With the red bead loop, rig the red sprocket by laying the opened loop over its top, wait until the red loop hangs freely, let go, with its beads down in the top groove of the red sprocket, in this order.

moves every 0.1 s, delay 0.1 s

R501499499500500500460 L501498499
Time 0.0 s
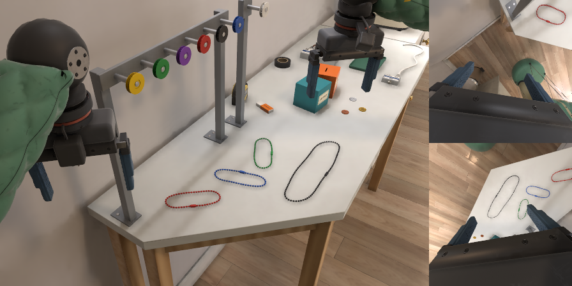C538 R562599416500600500401500483110e679588426 L450602351500600500599500517110e419602242

R495503498500504500460e494496500
R487509497500509500460e491486499
R475517496500516500460e486475498
R464524494501522501460e478462495
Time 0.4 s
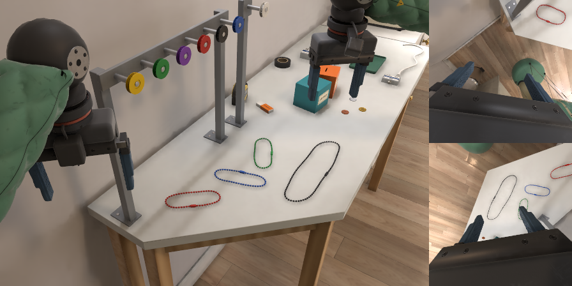C538 R556603415500600500400500496060e677582426 L450602351500600500599500517110e419602242

R458529494501527501462e469468495
R458531495500528501500e460488497
R457531494500528501500e455504499
R458531494500528501500
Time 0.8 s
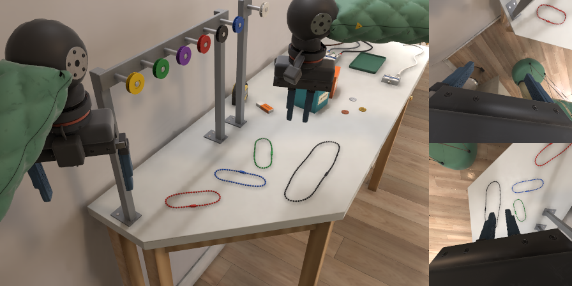C538 R540615413501600500405501530022e667573424 L450602351500600500599500517110e419602242

R457531493500528501500
R457530493500528501500
R457530493501528501500
R457530494501528501500 L502498499
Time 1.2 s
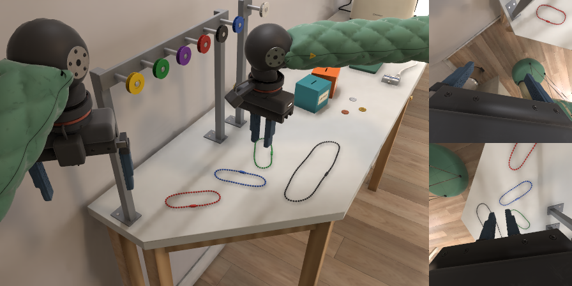C538 R519630411500600500428500570022e645578423 L450602351500600500599500517110e419602243

R456531493500528501500
R457531493500528501500
R456531494501528500500e451524487
R456531494501528501500e449529485
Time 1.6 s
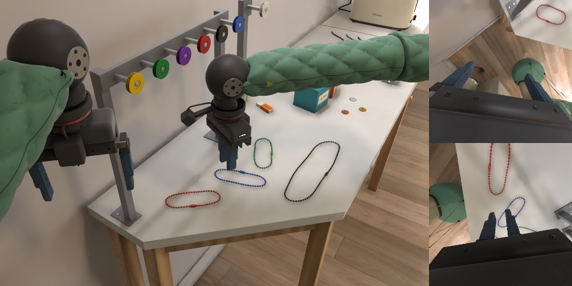C538 R503642409500600500458500591022e631582420 L450602351500600500599500517110e419602243

R463526494500524501500e459527486
R471521495500519501500
R484510497501511501500
R494504498
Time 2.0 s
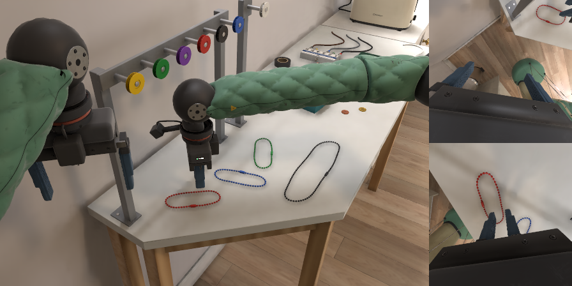C538 R488653407500600500488500599022e615591415 L450602351500600500599500517110e419602243

R500499499500501501500
R501498499
R501499499500500500500
R500505500
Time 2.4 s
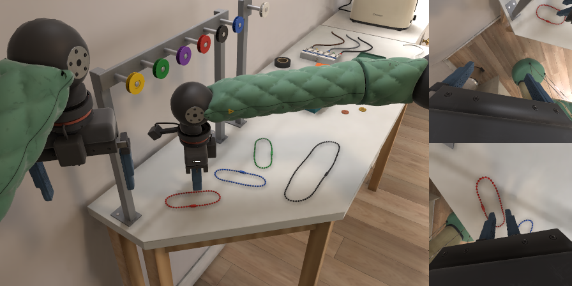C538 R487653407500600500490500600022e614592414 L450602351500600500599500517110e419602243

R500515502
R501518503 L501498499
R501513502
R502507500
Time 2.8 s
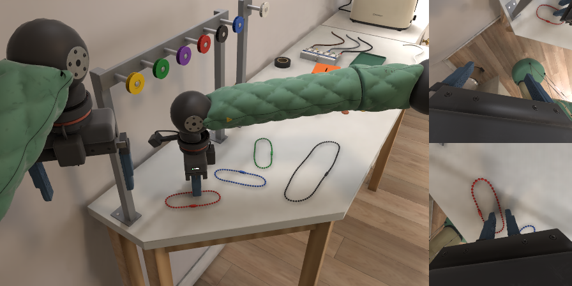C538 R487659408500600500490500600022e613595414 L450602351500600500599500517110e419602243

hold
R501500499
R501499500500500500478
hold
hold
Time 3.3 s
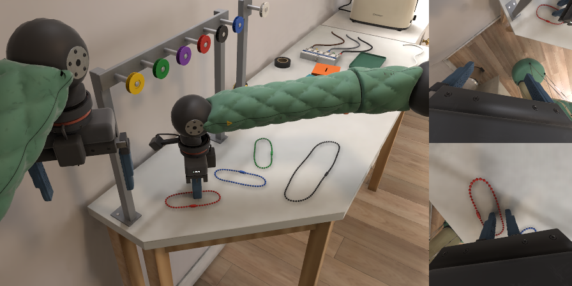C538 R487661408500600500490500600022e613596414 L450602351500600500599500517110e419602243

R501499499
hold
hold
R501499498
R505497493500500500509
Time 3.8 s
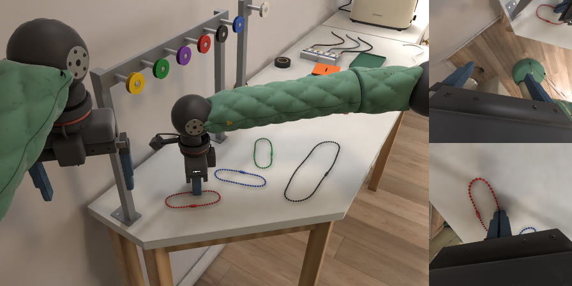C538 R487661408500600500490500600002e613596414 L450602351500600500599500517110e419602243

R509495487500499500500
R514492481500498500500
R517487476500497500509 L502498499
R520480472500497500500
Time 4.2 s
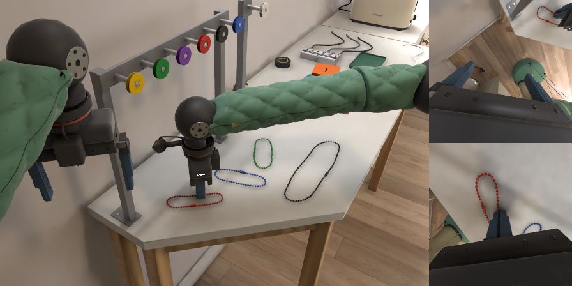C538 R491659402500600500488500599004e618594416 L450602351500600500599500517110e419602243

R521472471500496500500
R519467473500496500500
R516464478499496500500
R512464484499496499500
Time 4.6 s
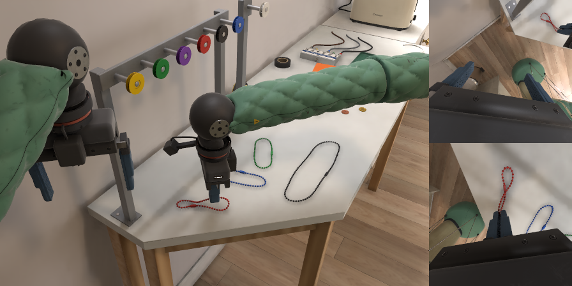C538 R498650392499600501484499599004e622588418 L450602351500600500599500517110e419602243

R508465489500496499500
R505470493500495500500
R503474496500495500500
R503477499500496500500
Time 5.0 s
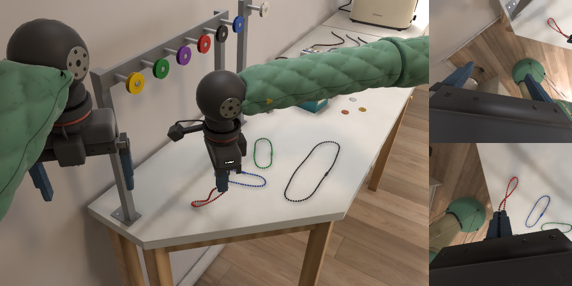C538 R501635387500600500476500597004e624580417 L450602351500600500599500517110e419602243

R502475500500496500500
R503470503500496500500
R505465505500496500500
R507459508500496500500
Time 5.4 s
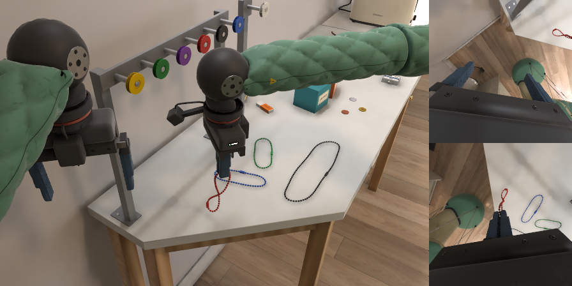C538 R502626387500600500471500596004e625576417 L450602351500600500599500517110e419602243

R509454511500496500500
R510450512500496500500
R511445514500496500500
R510446514500496500500
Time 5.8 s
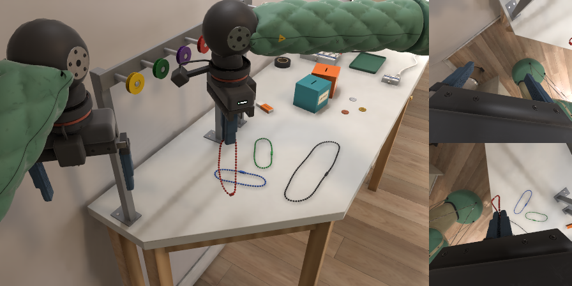C538 R505607392500600500465500594004e629567416 L450602351500600500599500517110e419602243

R508447516500496500500e502468490
R505449516500496500500e500460486
R502451517500496500500e496468486
R500460515501496500500e491477488
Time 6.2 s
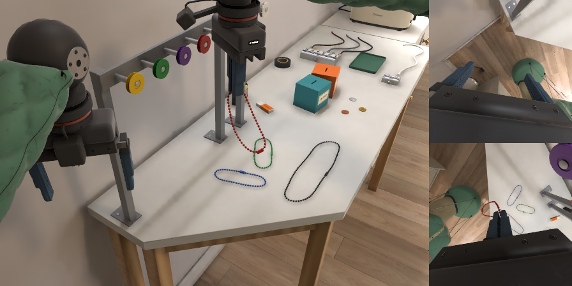C538 R508582400500600500459500591004e632550411 L450602351500600500599500517110e419602243

R499468514501497500500e491473485
R498476511500498500500e491478487
R498483507
R499491504500499500500
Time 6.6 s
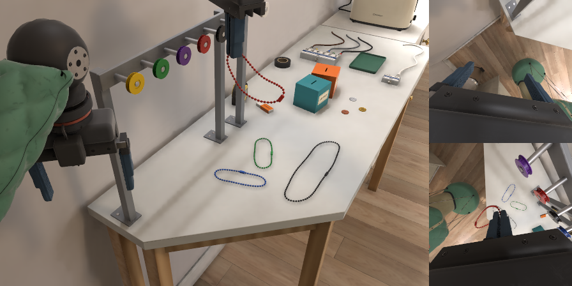C538 R507571405500600500456500590004e631541407 L450602351500600500599500517110e419602243

hold
hold
hold
hold
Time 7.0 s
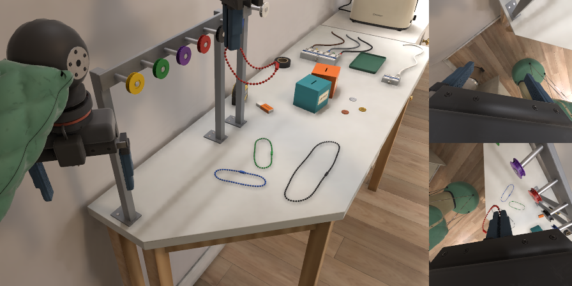C538 R506569406500600500455500589004e631540407 L450602351500600500599500517110e419602243

hold
R502498498
R503497498
R503497498
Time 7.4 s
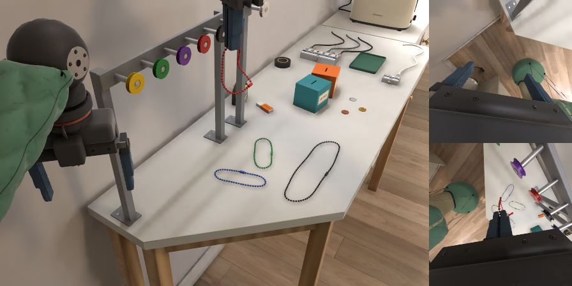C538 R506569406500600500455500589004e631540407 L450602351500600500599500517110e419602243

hold
hold
hold
hold
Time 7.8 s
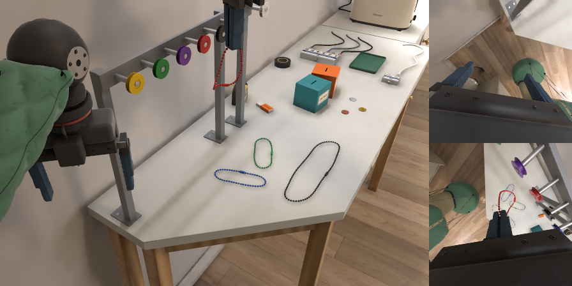C538 R507569406500600500455500589004e631540407 L450602351500600500599500517110e419602243

hold
hold
hold
hold
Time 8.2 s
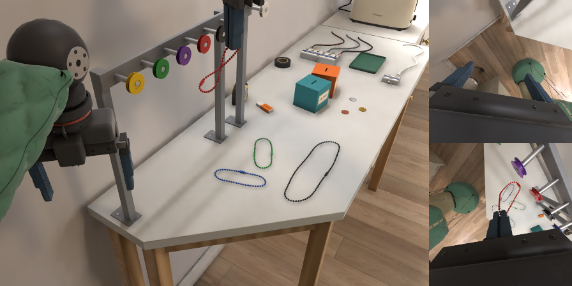C538 R507569406500600500455500589004e631540407 L450602351500600500599500517110e419602243

hold
hold
hold
hold
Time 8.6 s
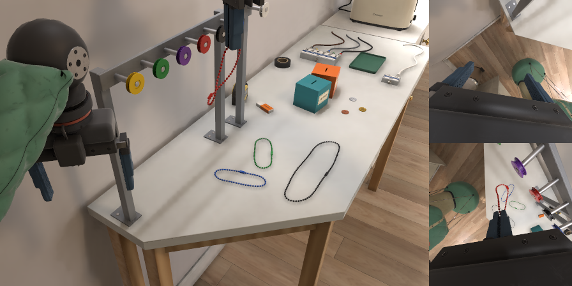C538 R507569406500600500455500589004e631540407 L450602351500600500599500517110e419602243

hold
hold
hold
hold
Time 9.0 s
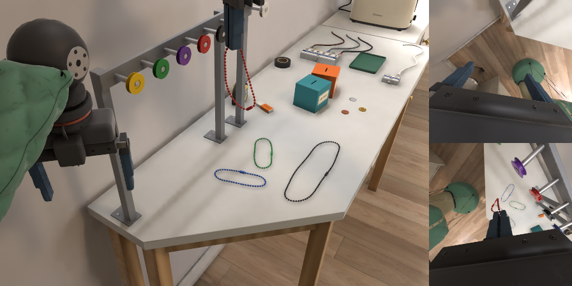C538 R507569406500600500455500589004e631540407 L450602351500600500599500517110e419602243

hold
hold
hold
hold
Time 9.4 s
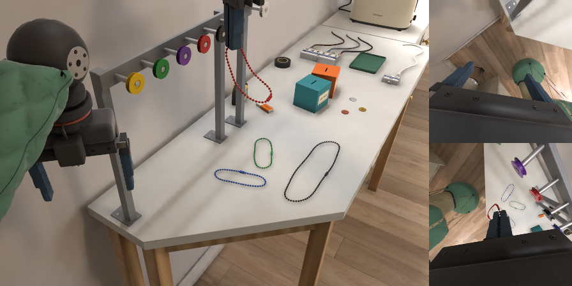C538 R507569406500600500455500589004e631540407 L450602351500600500599500517110e419602243

hold
hold
hold
hold
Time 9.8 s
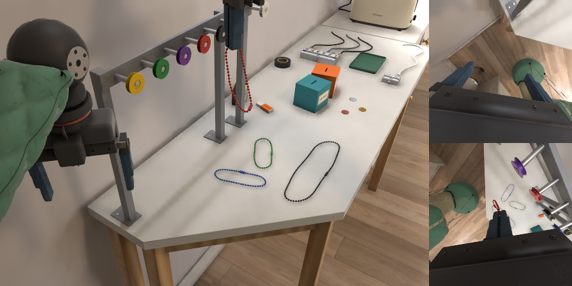C538 R507569406500600500455500589004e631540407 L450602351500600500599500517110e419602243

hold
hold
hold
hold
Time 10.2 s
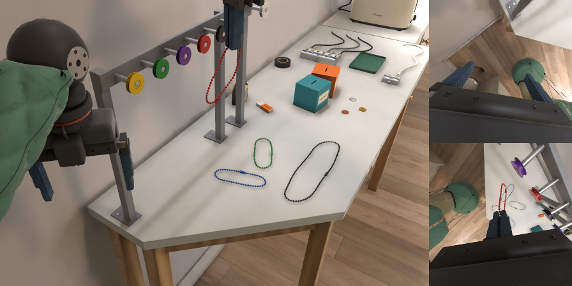C538 R507569406500600500455500589004e631540407 L450602351500600500599500517110e419602243

hold
hold
hold
hold
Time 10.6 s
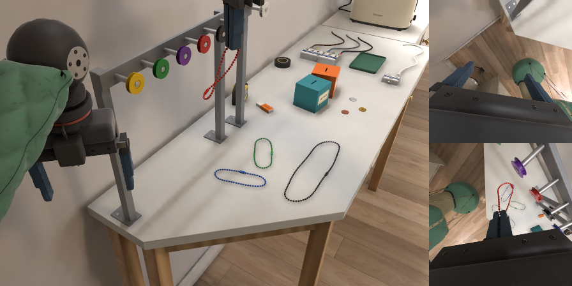C538 R507569406500600500455500589004e631540407 L450602351500600500599500517110e419602243

hold
hold
hold
hold
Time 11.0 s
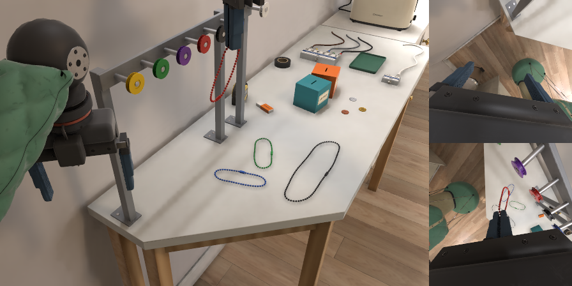C538 R507569406500600500455500589004e631540407 L450602351500600500599500517110e419602243

hold
hold
hold
hold
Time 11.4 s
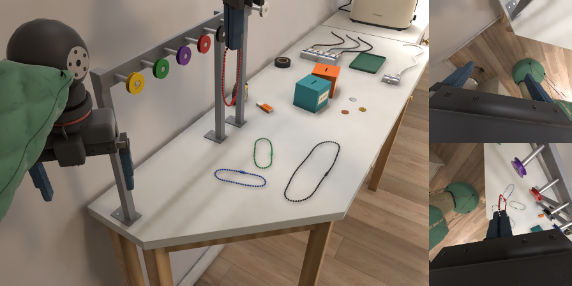C538 R507569406500600500455500589004e631540407 L450602351500600500599500517110e419602243

hold
hold
hold
hold
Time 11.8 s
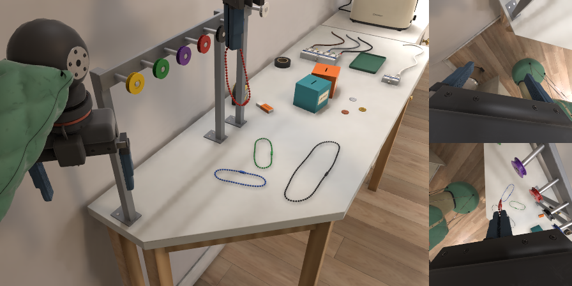C538 R507569406500600500455500589004e631540407 L450602351500600500599500517110e419602243

hold
hold
hold
hold
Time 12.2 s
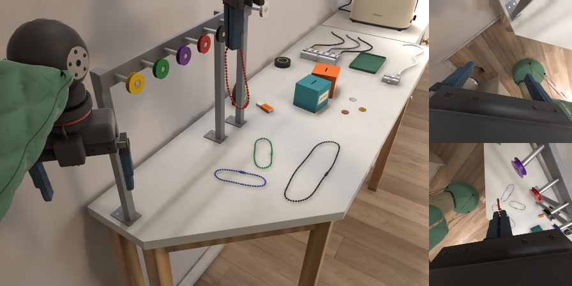C538 R507569406500600500455500589004e631540407 L450602351500600500599500517110e419602243

hold
hold
hold
hold
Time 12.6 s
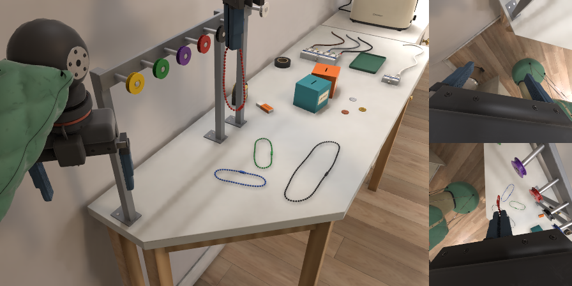C538 R507569406500600500455500589004e631540407 L450602351500600500599500517110e419602243

hold
hold
hold
hold
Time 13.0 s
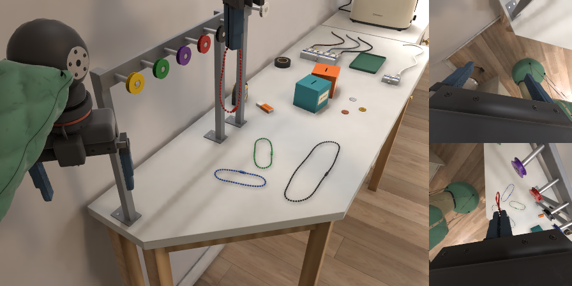C538 R507569406500600500455500589004e631540407 L450602351500600500599500517110e419602243

hold
hold
hold
hold
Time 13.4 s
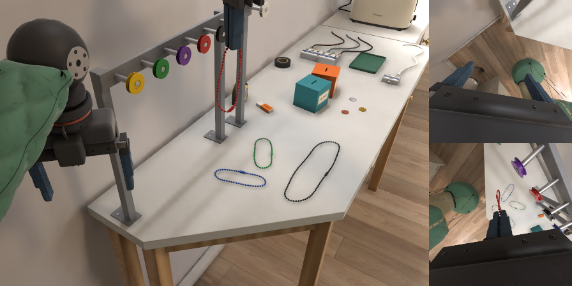C538 R507569406500600500455500589004e631540407 L450602351500600500599500517110e419602243

hold
hold
hold
hold
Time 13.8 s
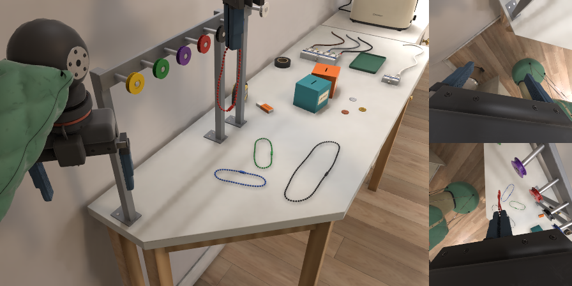C538 R507569406500600500455500589004e631540407 L450602351500600500599500517110e419602243

hold
hold
hold
hold
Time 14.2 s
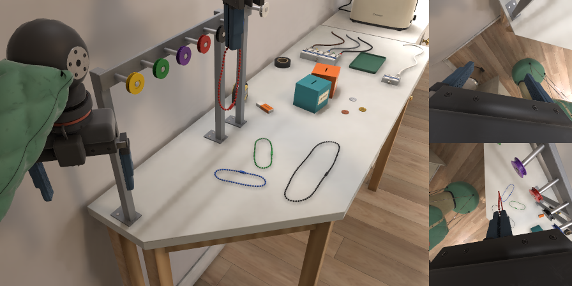C538 R507569406500600500455500589004e631540407 L450602351500600500599500517110e419602243

hold
hold
hold
hold
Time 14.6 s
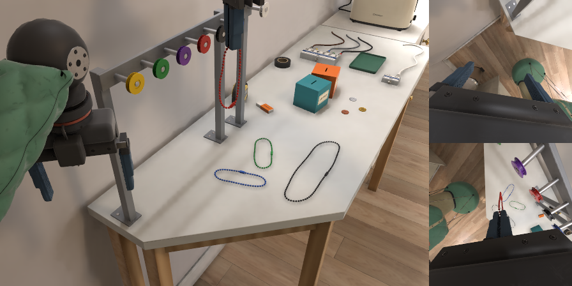C538 R507569406500600500455500589004e631540407 L450602351500600500599500517110e419602243

hold
hold
hold
hold
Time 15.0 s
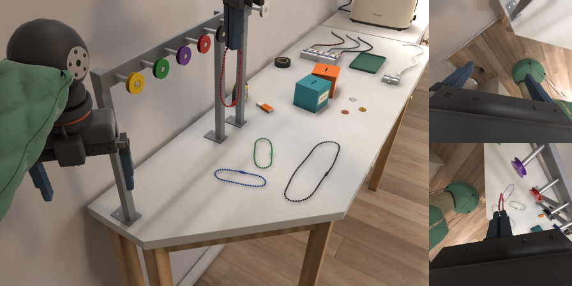C538 R507569406500600500455500589004e631540407 L450602351500600500599500517110e419602243

hold
hold
hold
hold
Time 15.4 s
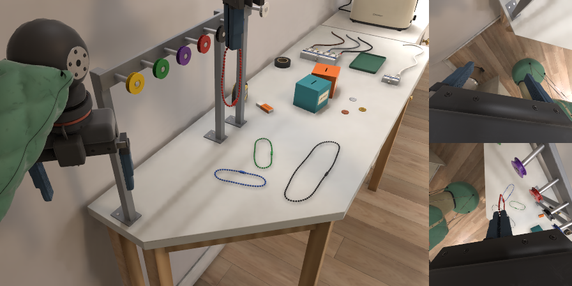C538 R507569406500600500455500589004e631540407 L450602351500600500599500517110e419602243

hold
hold
hold
hold
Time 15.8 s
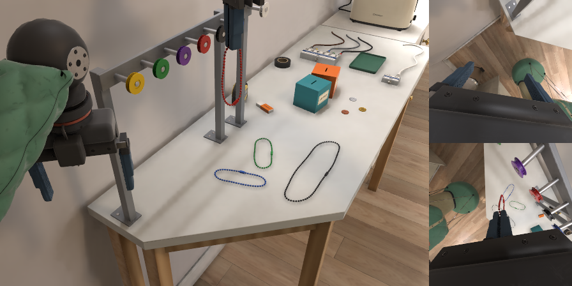C538 R507569406500600500455500589004e631540407 L450602351500600500599500517110e419602243

hold
hold
hold
hold
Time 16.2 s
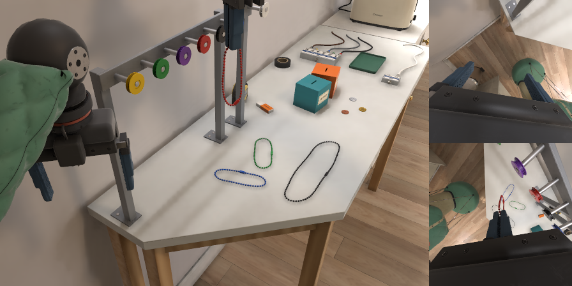C538 R507569406500600500455500589004e631540407 L450602351500600500599500517110e419602243

hold
hold
hold
hold
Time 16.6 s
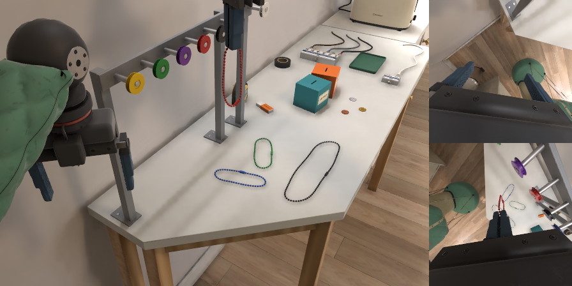C538 R507569406500600500455500589004e631540407 L450602351500600500599500517110e419602243

hold
hold
hold
hold
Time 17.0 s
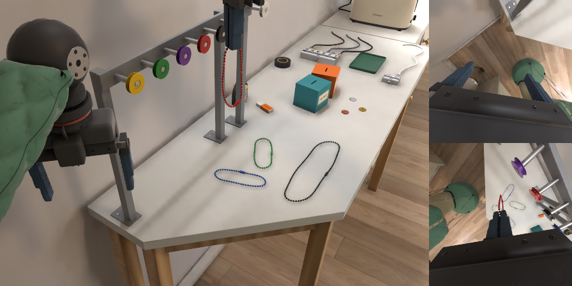C538 R507569406500600500455500589004e631540407 L450602351500600500599500517110e419602243

hold
hold
hold
hold
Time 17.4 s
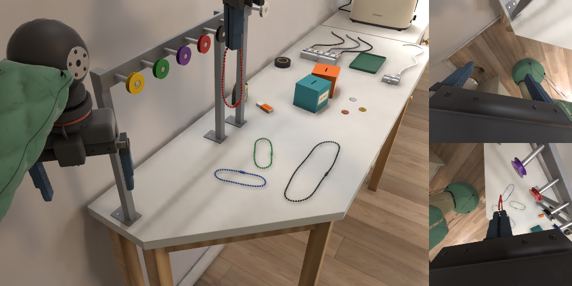C538 R507569406500600500455500589004e631540407 L450602351500600500599500517110e419602243

hold
hold
hold
hold
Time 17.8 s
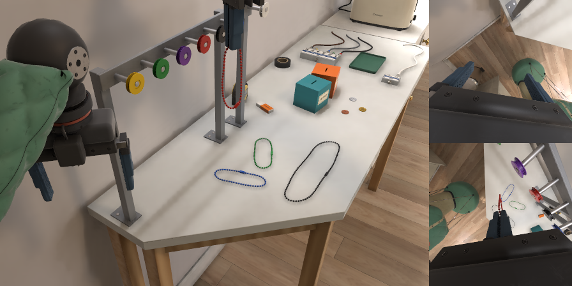C538 R507569406500600500455500589004e631540407 L450602351500600500599500517110e419602243

hold
hold
hold
hold
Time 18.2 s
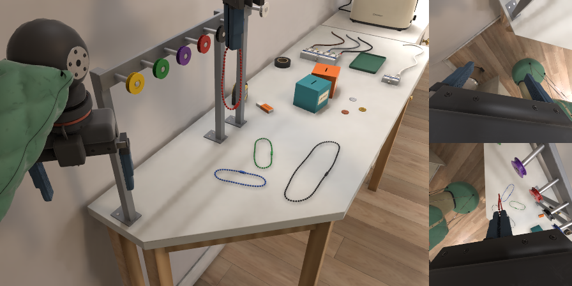C538 R507569406500600500455500589004e631540407 L450602351500600500599500517110e419602243

hold
hold
R499498501
R496498504501500501500
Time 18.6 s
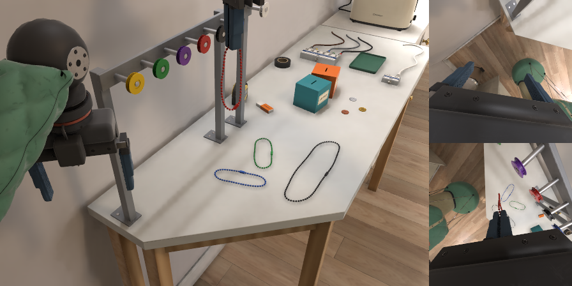C538 R507569406500600500455500589004e631540407 L450602351500600500599500517110e419602243

R492498507501501501500
R489498509
R486498511500501500500
R484498513500501500500
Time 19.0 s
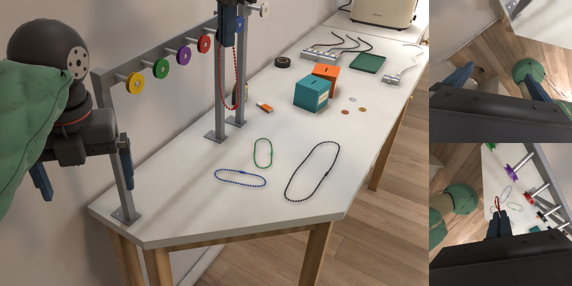C538 R503568409500600500456499590004e628540406 L450602351500600500599500517110e419602243

R485497514
R486497513501501501500
R490497511501502501500
R493498509
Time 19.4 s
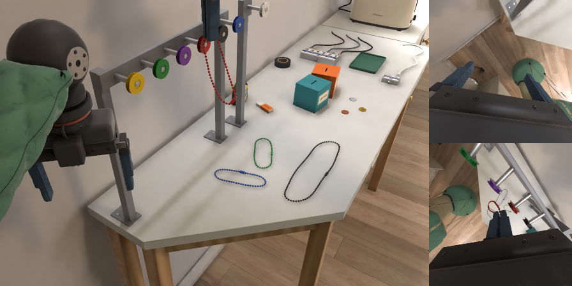C538 R495568416500600500457499590004e619542402 L450602351500600500599500517110e419602243

R498498508
R501498507
R504498506
R506499506
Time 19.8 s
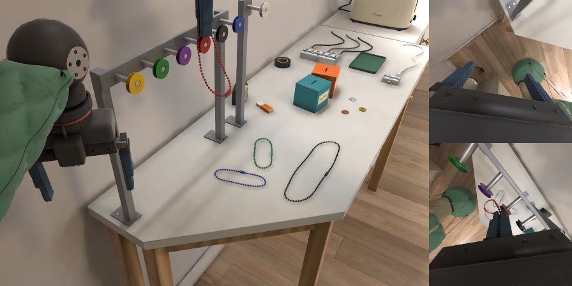C538 R494568419499600501458499591004e617542402 L450602351500600500599500517110e419602243

R506499506500497500500
R505498506500494500500
R504498505500491500500
R503498503500488500500
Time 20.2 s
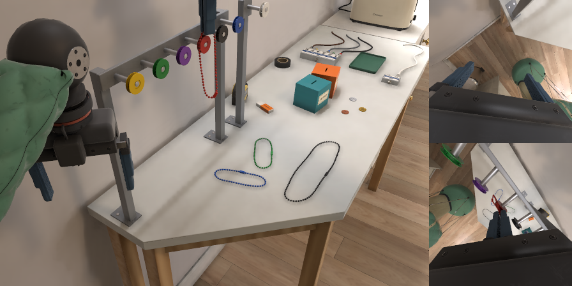C538 R496568422499600501454499589004e618543403 L450602351500600500599500517110e419602243

R502499502500485500500
R501498501500483500500
R499498499500483500500
R499498498501484500500e488500494
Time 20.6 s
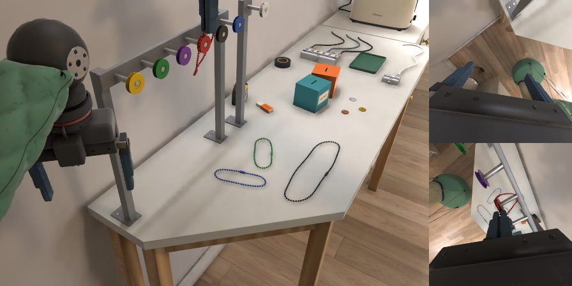C538 R496568424499600500437499577004e618544403 L450602351500600500599500517110e419602243

R498500497501486500500e489493491
R498499497500489500500
R499499496500492500500
R499500496500495500500
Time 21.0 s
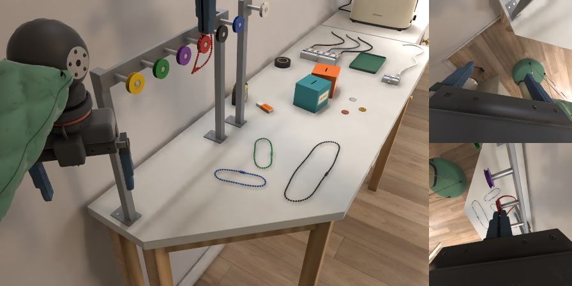C538 R494568423500600501421499562004e617542402 L450602351500600500599500517110e419602243

R499500496500497500500
R500499497500498500500
hold
hold
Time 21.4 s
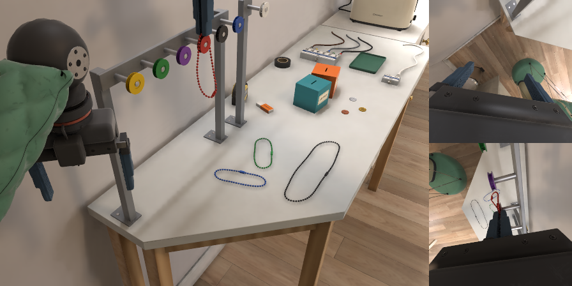C538 R493569422500600501419500558004e616542401 L450602351500600500599500517110e419602243

hold
hold
R501499499
hold
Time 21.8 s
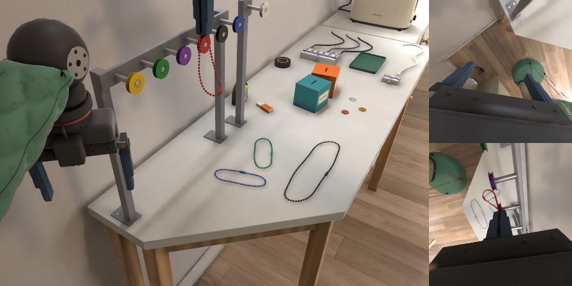C538 R494568422500600501418499558004e616542401 L450602351500600500599500517110e419602243

hold
hold
hold
hold
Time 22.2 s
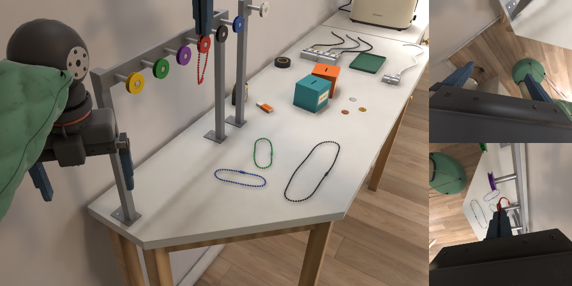C538 R493569422500600501418499558004e616542401 L450602351500600500599500517110e419602243

hold
hold
hold
hold
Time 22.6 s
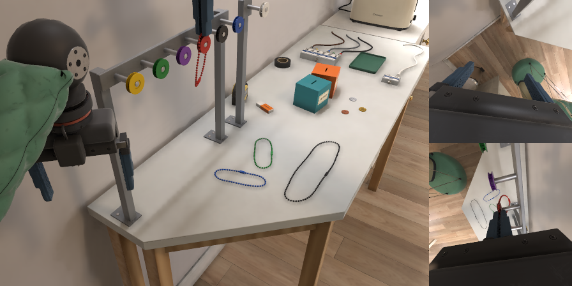C538 R493569422500600501418499558004e616542401 L450602351500600500599500517110e419602243

hold
hold
hold
hold
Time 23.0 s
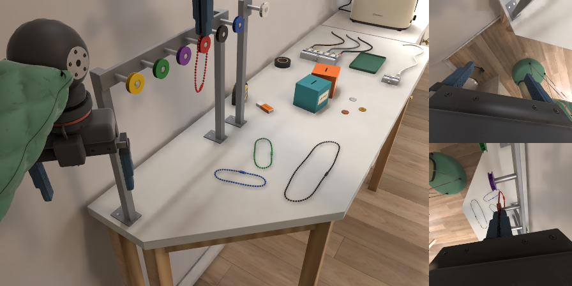C538 R493569422500600501418499558004e616542401 L450602351500600500599500517110e419602243

hold
hold
hold
hold
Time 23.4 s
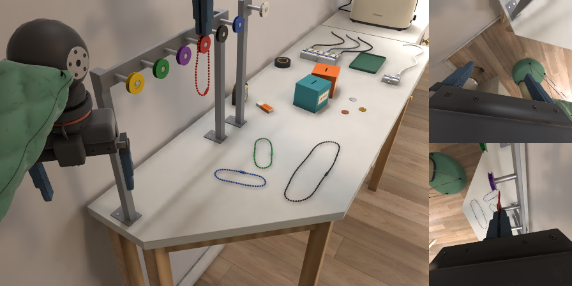C538 R493569422500600501418499558004e616542401 L450602351500600500599500517110e419602243

hold
hold
hold
hold
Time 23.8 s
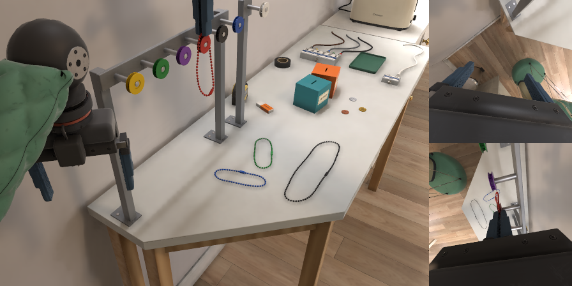C538 R493569422500600501418499558004e616542401 L450602351500600500599500517110e419602243

hold
hold
hold
hold
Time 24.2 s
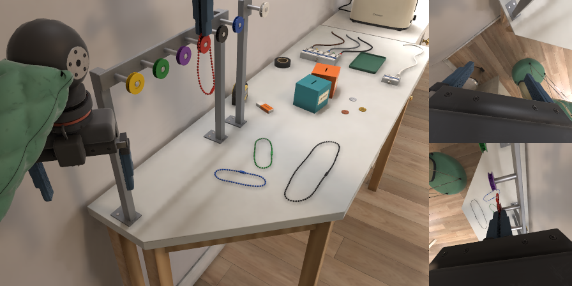C538 R493569422500600501418499558004e616542401 L450602351500600500599500517110e419602243

hold
hold
hold
hold
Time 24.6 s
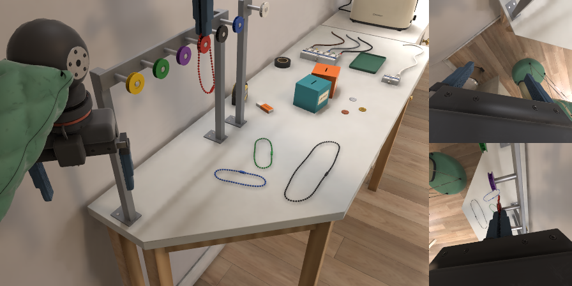C538 R493569422500600501418499558004e616542401 L450602351500600500599500517110e419602243

R501498499500500500514
R502497498
R502493498
R504487497499500501540
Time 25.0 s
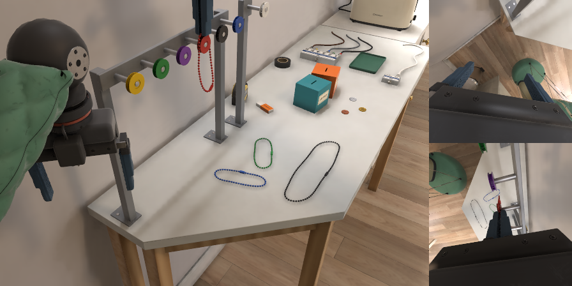C538 R493568422500600501418500558007e616542401 L450602351500600500599500517110e419602243

R512480492499500501540
R521476486500500500521
R532475478e523477497
R538477473e532470496
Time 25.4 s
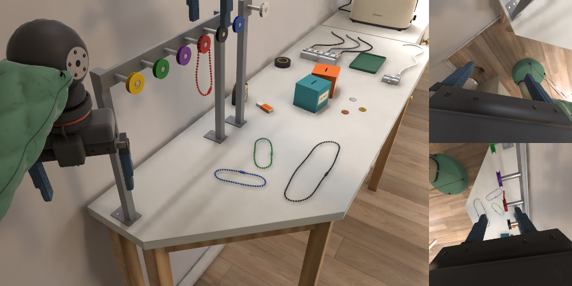C538 R498562419499600500418500558060e620539401 L450602351500600500599500517110e419602243

R535480475e527479498
R526486481e516491500
R513494491
hold
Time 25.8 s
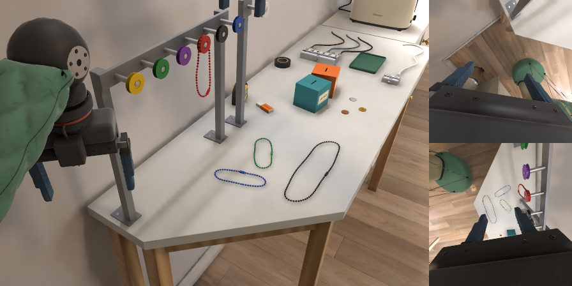C538 R511554409499600501418499558060e635528401 L450602351500600500599500517110e419602242

R501499499
hold
hold
hold
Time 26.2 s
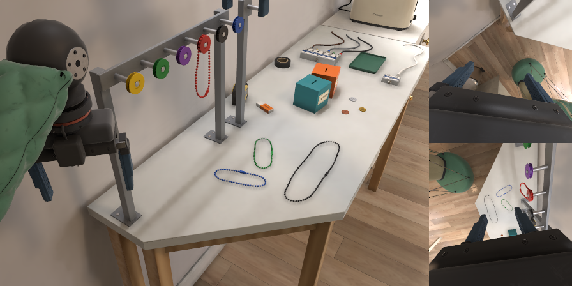C538 R512554409500600500418500558060e636528401 L450602351500600500599500517110e419602243

R502498499
R501498499
R501498499
hold
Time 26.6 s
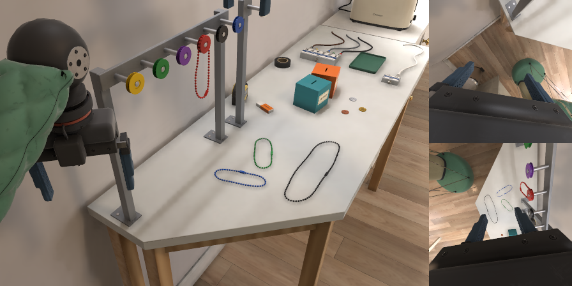C538 R512554409500600500418500558060e636528401 L450602351500600500599500517110e419602243

hold
hold
hold
hold
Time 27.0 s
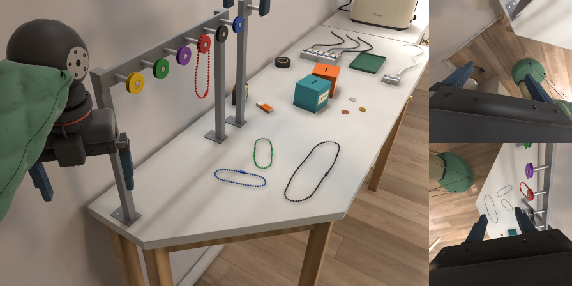C538 R512553409500600500418500558060e636528401 L450602351500600500599500517110e419602243

hold
hold
hold
hold
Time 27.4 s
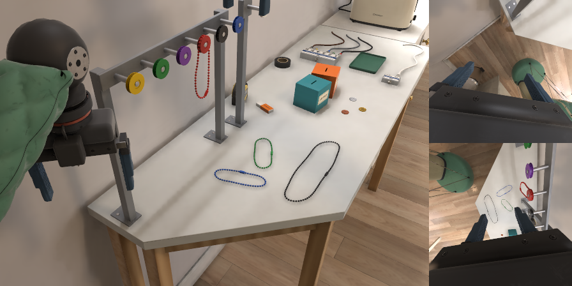C538 R512553409500600500418500558060e636528401 L450602351500600500599500517110e419602243

hold
hold
hold
hold
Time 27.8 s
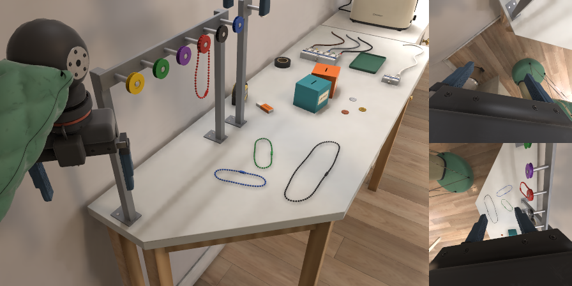C538 R512553409500600500418500558060e636528401 L450602351500600500599500517110e419602243

hold
hold
hold
hold
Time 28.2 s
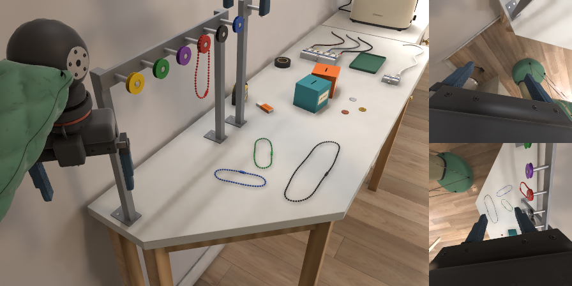C538 R512553409500600500418500558060e636528401 L450602351500600500599500517110e419602243

done
